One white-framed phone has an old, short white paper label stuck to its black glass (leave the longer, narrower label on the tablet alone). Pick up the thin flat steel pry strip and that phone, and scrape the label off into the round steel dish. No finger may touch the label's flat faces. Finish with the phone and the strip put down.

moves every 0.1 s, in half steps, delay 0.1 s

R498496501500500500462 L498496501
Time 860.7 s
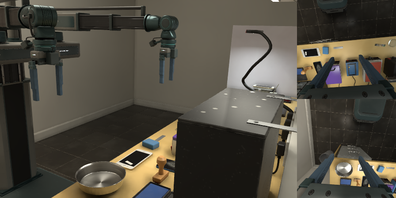C514 R424553458500600500551500586080e407491477 L525554543500600500551500586080e503491555

R512496512498504496500 L500496504502492504500
R533496527494510492500 L504496509504482509500
R555494542490514487500 L508494514506472515500
R572492552488518481500 L511492515509464520500
R579490557487520480500 L512490517508460523500
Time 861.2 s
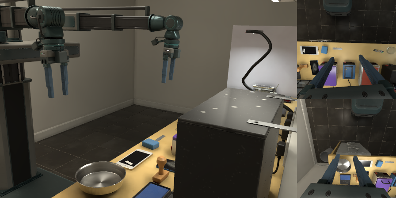C514 R433553464507600494558501582042e409491483 L526553545492600503538500593080e508491555

R577488558486520482500 L512488519506458524500
R577486558484520483500 L511484519505458526500
R577484558483520481500 L510482518502458525500
R577482558483520481500 L512480517500458526500
R576480556484520483500 L512476517500458524500
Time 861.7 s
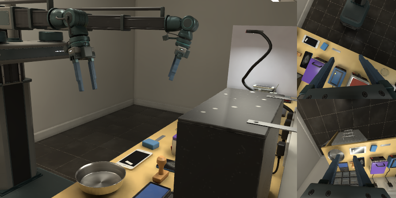C514 R456550481521595476573501568042e421491509 L530550549466594498496500600080e528491561

R576478555483520486500 L514474518498458525500
R574476555483518486500 L512472519495460524500
R575474557483518486500 L512470519491460524500
R574472555481520486500 L512468519491458524500
R573472553481520486500 L514466518490458522500
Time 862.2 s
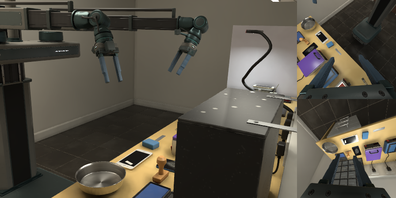C514 R477545495527586456585501553042e436490530 L534544554451584477458500591080e541490576

R571470554482518488500 L513464516487458521500
R570470552482518488500 L512462519485458520500
R570468552480520489500 L512460519485458520500
R570466552481520491500 L512458519482458519500
R569464553481518491500 L514456518481458517500
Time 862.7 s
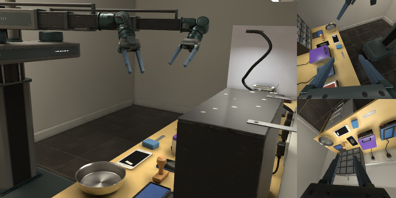C514 R495538508526575439592500539042e451491548 L538536558450571450429500571080e544491593

R568462551480518493500 L512452519480460515500
R568462551480518493500 L512452519480458513500
R570462551480518493500 L512450519479458511500
R568460551481518495500 L511448519478458509500
R558464545483516496500 L510454518479464507500
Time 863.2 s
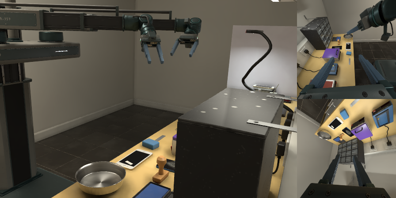C514 R516528524517559421598500521042e479491572 L542523564470551420406500535080e536491617

R545470533488512497500 L507462512485472504500
R523480518492506497500 L503474507490482502500
R508488508
L497494499
R497496499500500500500
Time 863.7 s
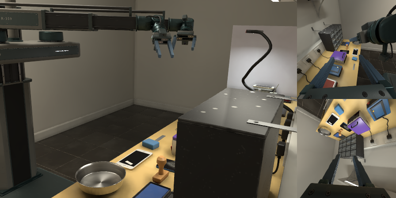C514 R522524529513554417599500516042e489490579 L544518566481544412402500521080e530490623

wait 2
R497498499
R497502499 L497500499
R497508499e502514499 L497508499e502514499
R497516499e500520500 L497516499e502520499
R496522500e502528499 L496522500e500528500
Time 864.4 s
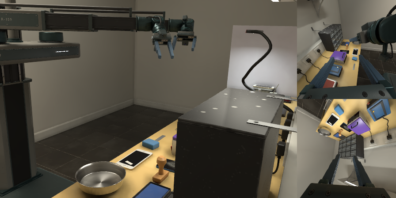C514 R523526529513554417599500516042e489493579 L544520566481544412402500522080e531493623

R496530500e502534499 L496530500e500534500
R497538499e502540499 L497538499e502540499
R497546499e504544498 L497544499e502544499
R497550499e503546497 L497550499e501546497
R497552499e503544497 L497552499e500544496
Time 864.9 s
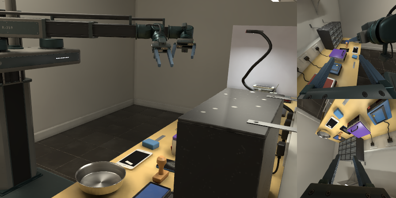C514 R522535529513554417599500516042e489501579 L544529566481544412402500522080e531501623

R497550499e503544497 L497550499e501544497
R497546499e502544499 L497546499e502544499
R497546499e502544499 L496546500e502544499
R498546501e502544499 L497544499e502544499
R497546499e502544499 L497544499e502544499
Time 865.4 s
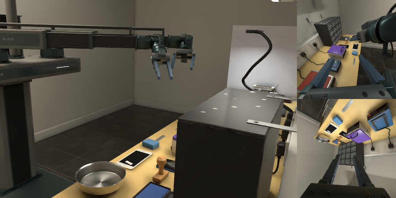C514 R522549529513555418599500516042e489514579 L544543566481545413402500522080e530514622

R496546500e502544499 L497544499e502544499
R496546500e502544499 L496544500e502544499
R498546501e502544499 L498546501e502544499
R498546501e504544498 L498546501e502544499
R497546499e502544499 L497546499e502544499
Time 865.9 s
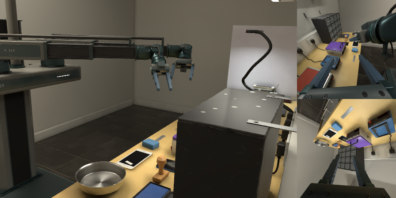C514 R522562529513555418599500516042e489529579 L544556566481545413402500522080e531529623

R497546499e502544499 L497546499e501544497
R497548499e504544498 L497546499e501544497
R497548499e502544499 L497546499e502544499
R497546499e502544499 L497546499e502544499
R497546499e502544499 L497546499e502544499
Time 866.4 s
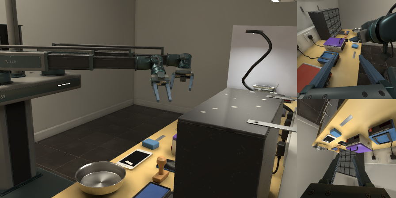C514 R522575529513555418599500516042e489541579 L544569566481545413402500522080e531541622

R497546499e502544499 L497546499e502544499
R497548499e502544499 L497546499e502544499
R498546501e502544499 L497544499e502544499
R498546501e503544501 L498546501e502544499
R497546499e502544499 L498546501e502544499
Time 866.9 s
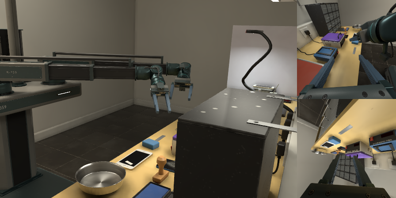C514 R522587529513555418599500516042e489554579 L544581566481545413402500522080e531554622

R497546499e502544499 L497546499e502544499
R497546499e502544499 L497546499e500544500
R498546501e502544499 L497546499e500544500
R498546501e502544499 L498544501e500544500
R497544499e503544501 L497542499e501544502
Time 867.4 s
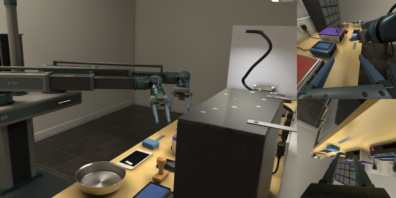C514 R522599529513555418599500516042e489564579 L544593566481545413402500522080e531564622

R497538499e501544502 L497536499e501544502
R497528499e502540504 L497528499e501540502
R498518501e501526502 L498518501e501526502
R498508501e503514501 L498508501e502514499
R497502499e502506499 Le502506499
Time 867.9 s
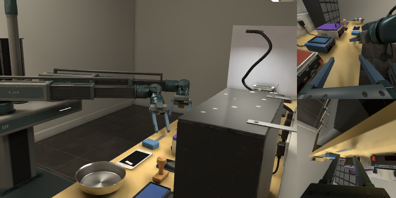C514 R522609529513554417599500516042e489575579 L544602566481544412402500522080e531575623

R497498499e502502499 L497498499
L497496499
hold
hold
R495502493503498501500
R493508490507498501500
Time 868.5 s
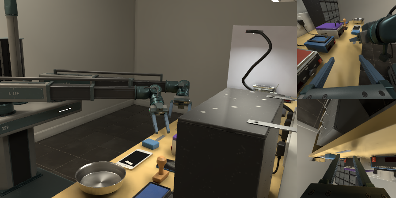C514 R522609529513554417599500516042e489575579 L544603566481544412402500522080e531575623

R494512492509500501500
R497514497509500501500
R497508499507500501500
hold
hold
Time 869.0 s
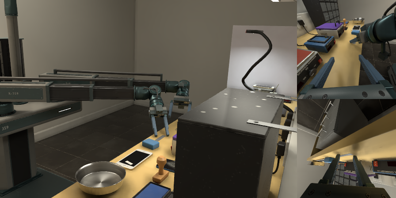C514 R522612527513559420599500516042e488575576 L544603566481544412402500522080e531575623

hold
R484500509502490499500
R472500516502482499500
R462500518502476499500
R462500514503470501500
R463500510503468501500
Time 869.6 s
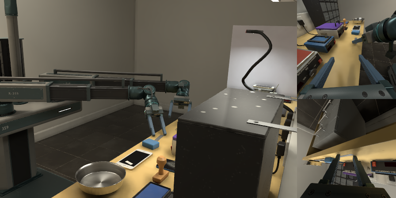C514 R517612530525559423595500531042e474575576 L544603566481544412402500522080e531575623

R462500503503468501500
R462500499503468501500
R465500493503470501500
R467500490503468501500
R470502487501468502500
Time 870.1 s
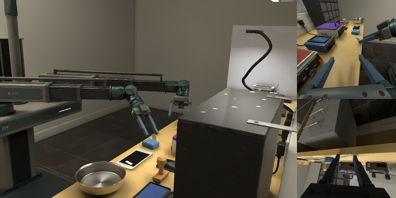C514 R509612530547559434582500558043e453575569 L544603566481544412402500522080e531575623

R471502484502468504500
R472504481502468504500
R474502476501466502500
R476498475501468502500
R482496479500474500500
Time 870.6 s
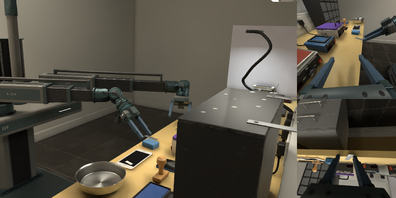C514 R504613526562561450563500578042e440575559 L544603566481544412402500522080e531575623

R490496487500480500500
R499496503
R505498517
R505504517502500504500
R501508508504500505500
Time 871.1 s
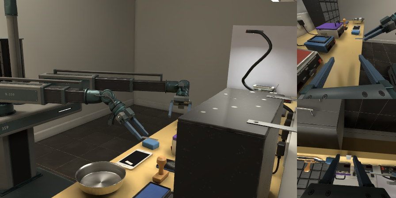C514 R502613525568561460551500586042e434575553 L544603566481544412402500522080e531575623

R498506501
R497500499501500502500
hold
R498498501500500500460
R498496501500500500460
R498496501500500500460
hold
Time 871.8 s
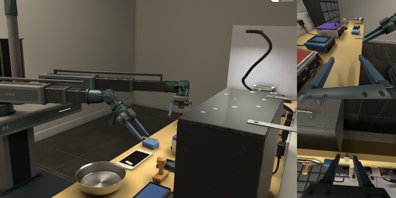C514 R502615526566564461551500586042e436575553 L544603566481544412402500522080e531575623

hold
R497496499500500500471
hold
hold
hold
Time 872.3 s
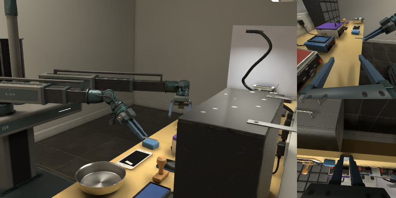C514 R502615526566564460551500586017e436575553 L544603566481544412402500522080e531575623

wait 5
R497496499
hold
hold
hold
R499474483493500488500 L483494470498502501500
R498448464487500475500 L465490439498504501500
R483428440481500467500 L449488413497506499500
R468420420479500466500 L445488402496506500500
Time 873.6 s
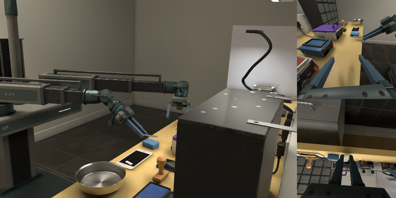C514 R501607518574550456551500586017e430575550 L538602555478542412403500524080e526575613

R448432409484500472500 L441488393496508502500
R431452406489500481500 L441490393496508502500
R418472405493500490500 L441490393497508499500
R412486407 L441492393497508499500
R411494410 L441492393498510501500
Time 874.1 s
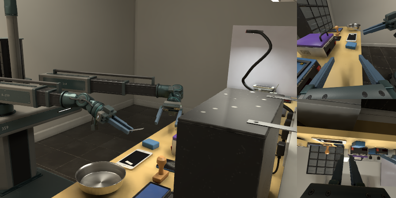C514 R483597494581534453550500586017e409575533 L522600526471540413405500531080e516575588

R411496410 L442494395498510501500
R409496411 L442496395500510500500
R408496409 L440498395500510500500
R411496410500500500500 L442500395502512499500
R411496410 L442502396502512499500
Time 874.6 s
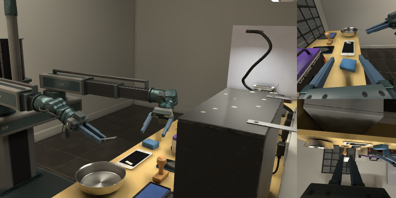C514 R459596470581534452551500586017e389575515 L507601498463540416409500541080e508575562

R411496410 L442506395504512498500
R415496414 L444510400505514496500
R429496430 L454512419507514495500
R448496450 L469510444506510498500
R474496474 L484504472504504498500
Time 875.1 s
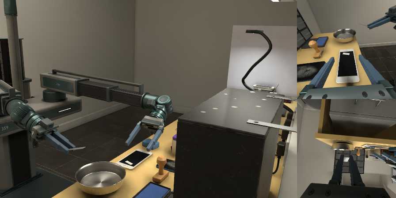C514 R440596450581534453550500586017e373575499 L495604474455545423414500551080e502575537

hold
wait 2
R499496503
hold
L497504499504500498500
L496516495508500494500
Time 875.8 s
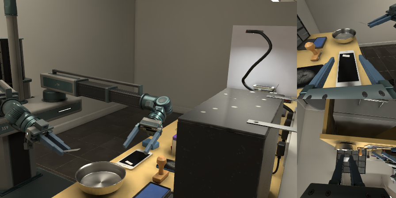C514 R438596449581534452551500586017e373575499 L494604473455546424414500551080e502575535

L495524493512500493500
L497524497512500493500
L497522499512500493500
L498518501510500493500
L498512501507500495500
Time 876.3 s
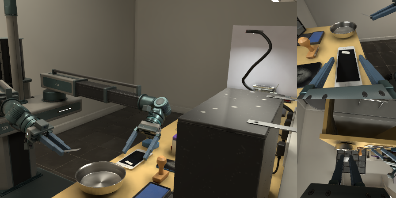C514 R439596449581534452551500586017e373575499 L493611472458557429414500551080e499575531

hold
hold
L499496503500500500460
L499496503500500500460
L501496502500500500460
L500496500500500500460
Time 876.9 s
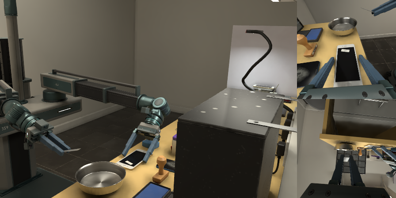C514 R439596449581534452551500586017e373575499 L493612472459559430414500551073e499575531

L500496500500500500490
L498496501500500500490
L499496503500500500490
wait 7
R498490501e500494500 L498490501e500494500
R498478501e500482500 L498478501e500482500
R499462503e500468500 L498462501e500468500
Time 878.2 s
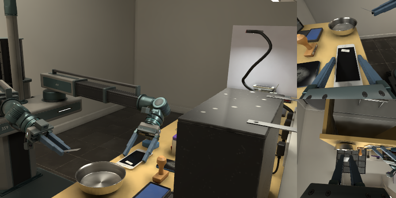C514 R439596448581534452551500586017e373575499 L493612472459559431414500551073e499575531

R499450503e501458502 L499450503e503458501
R499442503e501454502 L499440503e503454503
R498436501e498454501 L501436502e504454505
R500438500e498456501 L500438500e503456503
R500444500e500456500 L498444501e503456501
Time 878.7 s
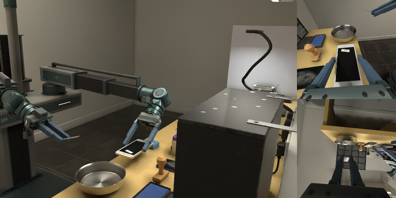C514 R438583449582532452551500586017e372561499 L493599472458557430414500551073e500561531

R499446503502500504500e500456500 L499444503e501456502
R499448503e501456502 L499446503e500456500
R499448503e500456500 L499446503e500456500
R498446501e500456500 L498444501e500456500
R498444501e500456500 L498444501e502456499
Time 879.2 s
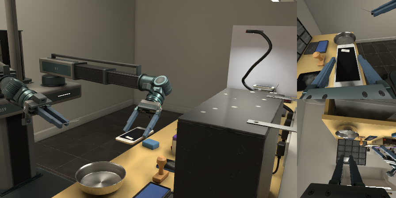C514 R439570449582532452551500586017e372549499 L493586472458557430414500551073e499549531

R498446501e500456500 L498446501e502456499
R499450503e502456499 L499448503e502456499
R499458503e504456498 L501456502e500456496
R499472503e504468498 L499470503e500468496
hold
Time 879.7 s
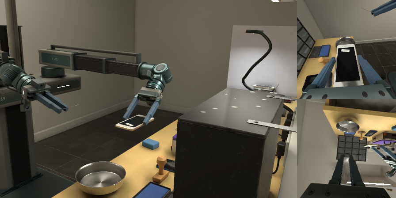C514 R439560449581533452551500586017e373539499 L493576472458558430414500551073e499539531

hold
hold
hold
R499498503502500499500 L497500497502500499500
R502512506508504503500 L475520472512498493500
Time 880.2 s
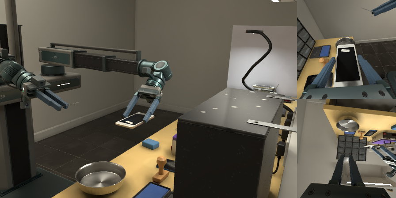C514 R439559449581534452551500586017e373537499 L493575472459559431414500551073e499537530

R509528511517506508500 L452544444524498485500
R513540516524506511500 L440554430531496480500
R516548517530506513500 L441552429533496479500
R519550518530506515500 L440548430533496481500
R518550516532506514500 L444540435530496483500
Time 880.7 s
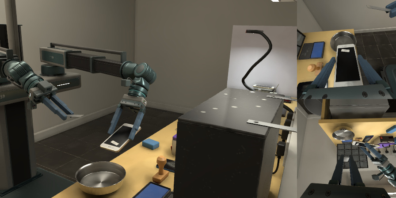C514 R443570452574552457556487582017e380537498 L479588454472581449413500549073e480537505

R519546514532506514500 L465520459519498489500
R521542513532504513500 L487504486
R523540512532502513500 L499496503500500500500
R524538509533502512500
R525532507533500512500
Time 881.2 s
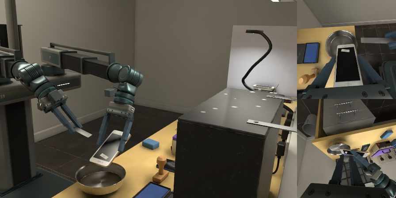C514 R448581455566569471561472574017e388537493 L474592449476586456412500548073e474537496

R528528503532498513500
R525522498524496511500
R520514496517496510500
R510506498
R503498501503498501500
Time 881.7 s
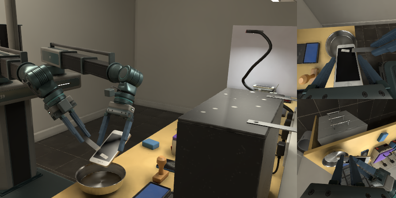C514 R454588454559580490563462567017e400537480 L474592449476586456412500548073e474537496

R499496503
R499496503500500500500
hold
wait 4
R502496504
hold
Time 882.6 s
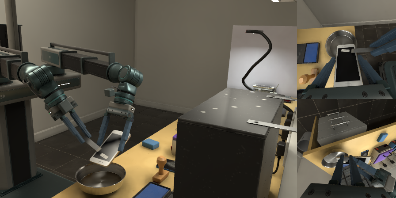C514 R454588454559580490563462568017e401537479 L474592449476586456412500548073e474537496

hold
hold
R495500498503498503500
R492506497507496506500
R495506498508496508500
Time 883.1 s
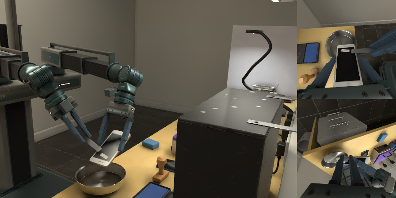C514 R454588454558581491563462568017e401537479 L474592449476586456412500548073e474537496

R501506502505496507500
R501502502502498506500
hold
hold
hold
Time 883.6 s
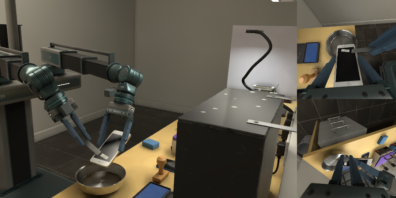C514 R454590453555583495563462568017e403537476 L475592449477587456412501548073e473537496

R506496499500500500500
R513496494
R514496492500500500500
R509494492499500498500
R506494493
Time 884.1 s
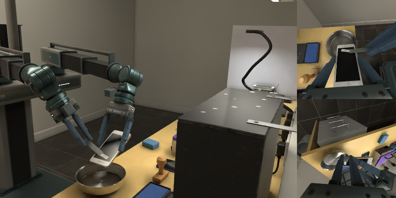C514 R456590452555583496563462568017e404537474 L475592449477586455412501547073e474537496

R506492493497502497500
R508492492
R507492495497502497500
R505494496
R503494497497502499500
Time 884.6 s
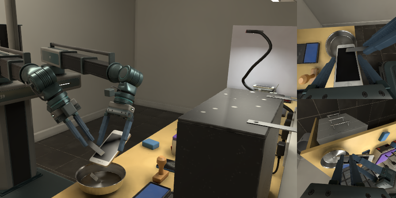C514 R458589450557582494563462568017e405537473 L474592449476586456412500548073e474537496

R502494499
hold
hold
R502496504492498501500 L514492522496500502500
R506494504484496503500 L532486545493502503500
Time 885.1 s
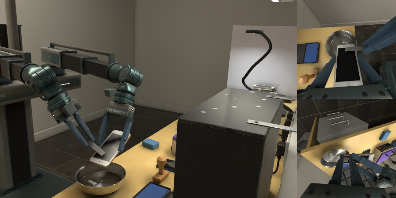C514 R458589450557582492563462568017e406537474 L475592449476586455412500548073e474537496

R516494511477494503500 L548478566488502507500
R522494517474492505500 L554472575484502509500
R532494523473490507500 L557464576479502511500
R539494525473488507500 L553456573475504513500
R547492528473486507500 L552448569472504516500
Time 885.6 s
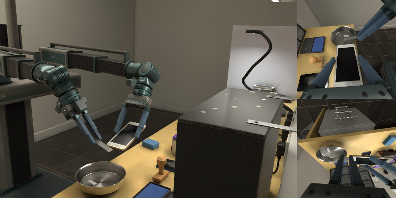C514 R465588454554581477558484580017e413537485 L489584468467575442413500550073e491537521

R550492531475486508500 L547444563472502516500
R545494529481488506500 L533450547476502515500
R535494520487492506500 L520460531482502510500
R518494512493494503500 L508476514491502504500
L502488506496500502500
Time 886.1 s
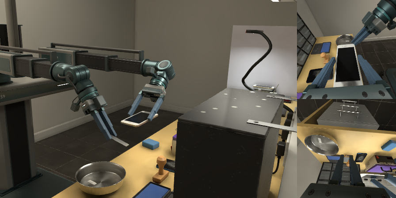C514 R476588459551580469551500586017e423537494 L497574479459559431414500551073e503537537

hold
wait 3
L496496502
R496496500
hold
hold
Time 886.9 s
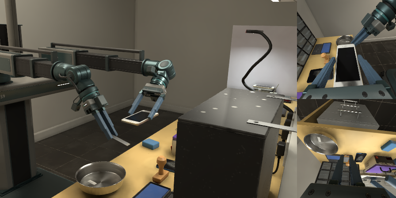C514 R475588459552580469550500586017e423537494 L497574479459559430414500551073e502537537

hold
R500500500 L498498501
R500512500e502516499 L498510501e502516499
R498528501e502532499 L498526501e502532499
R499542503e504542498 L499542503e501542497
R499552503e507546497 L499552503e498546496
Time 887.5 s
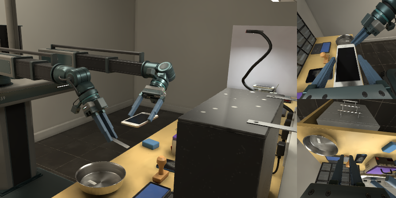C514 R475591459552580470551500586017e423540494 L497577479459558430414500551073e502540537

R498554501e507546497 L498552501e500546496
R498550501e505544496 L498548501e501544497
R498548501e504544498 L499546503e502544499
R499548503e504544498 L499546503e502544499
R498548501e502544499 L501546502e502544499
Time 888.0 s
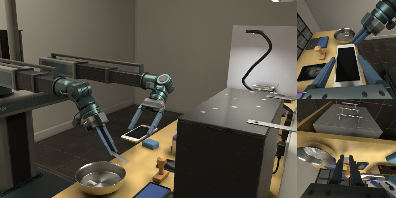C514 R475605459550581470551500586017e423556493 L497592479459560431414500551073e502556537

R500538500e498544501 L500536500e503544501
R500524500e496534502 L498522501e503534503
L499504503
hold
hold
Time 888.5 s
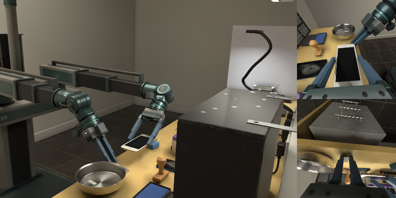C514 R476612459552579469551500586017e422562494 L497599479459558430414500551073e503562538

hold
R499498503501500502514
hold
hold
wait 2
R498496501
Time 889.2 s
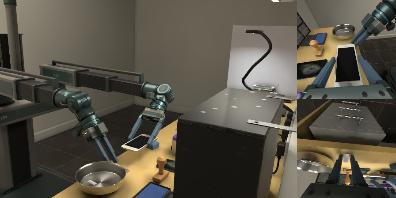C514 R475612459552580469551500586031e423562494 L497599479459558430414500551073e503562537

R498494501499500498500
R493472503491500484500
R486444508482500469500
R478424514476500460500
R474414516476500458500 L497496499
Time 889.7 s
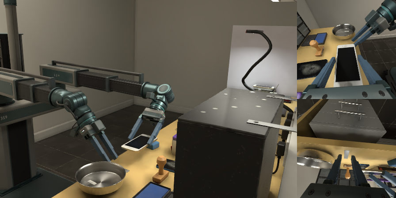C514 R474607460560572465551500586031e416562497 L497599479458558430414500551073e503562537

R469408518476500458500 L492496491
R465408519476500460500 L485496480
R476436515484500474500 L488494483
R490470507
R500490500499500498500
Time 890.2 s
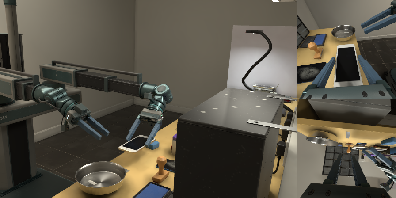C514 R467587464579539453551500586031e397562509 L495599476459558430414500551073e501562535

hold
hold
R499498503
hold
L499496503
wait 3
R498500501e500506500 L501500502e503506501
R498512501e500518500 L500512500e503518501
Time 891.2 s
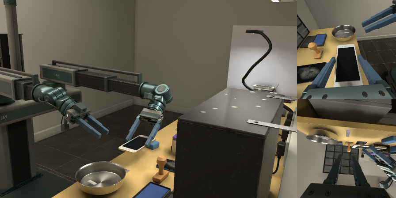C514 R467587464579539453551500586031e397562509 L495599476459559430414500551073e501562535

R498530501e502532499 L498530501e502532499
R501542502e502542499 L498542501e499542498
R501546502e502546499 L499546503e499546498
R498542501e500546500 L499542503e502546499
R498530501e500536500 L498530501e503536501
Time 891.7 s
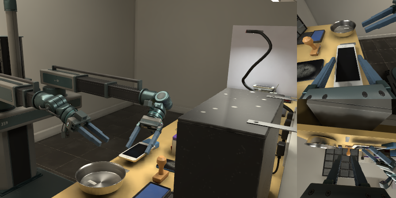C514 R467597464579539453551500586031e397573509 L495609476459559430414500551073e501573535

R498512501e500518500 Le502518499
hold
hold
hold
hold
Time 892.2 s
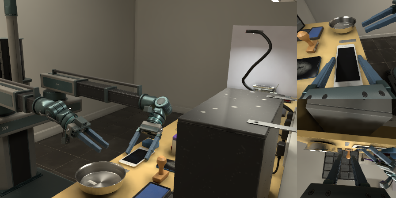C514 R467600464579539453551500586031e397575509 L495612476459558430414500551073e501575535

L499496503500500500510
hold
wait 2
L502482506493500505500
L509456516481500511500
L519436535472500516500
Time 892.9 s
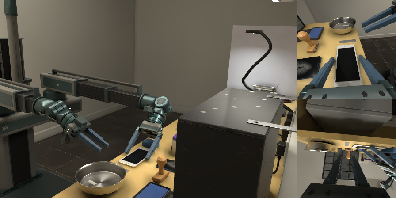C514 R467600464579539453551500586031e397575509 L495611476458557429414500551080e502575536

L530428555469500518500
L529442553476500515500
L514468529488500507500
hold
hold
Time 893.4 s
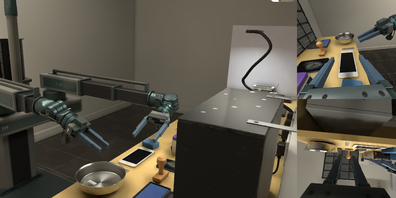C514 R467600464579539453551500586031e397575509 L501598486452536420414500551080e509575549

hold
hold
hold
hold
hold
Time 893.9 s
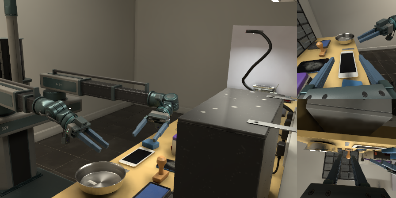C514 R467600464579539453551500586031e397575509 L501598486452536420414500551080e509575549

hold
hold
hold
hold
hold
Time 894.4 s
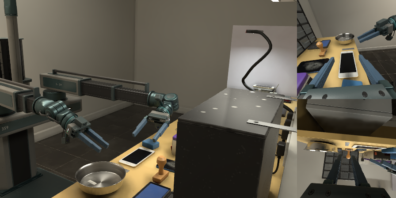C514 R467600464579539453551500586031e397575509 L501598486452536420414500551080e509575549

done
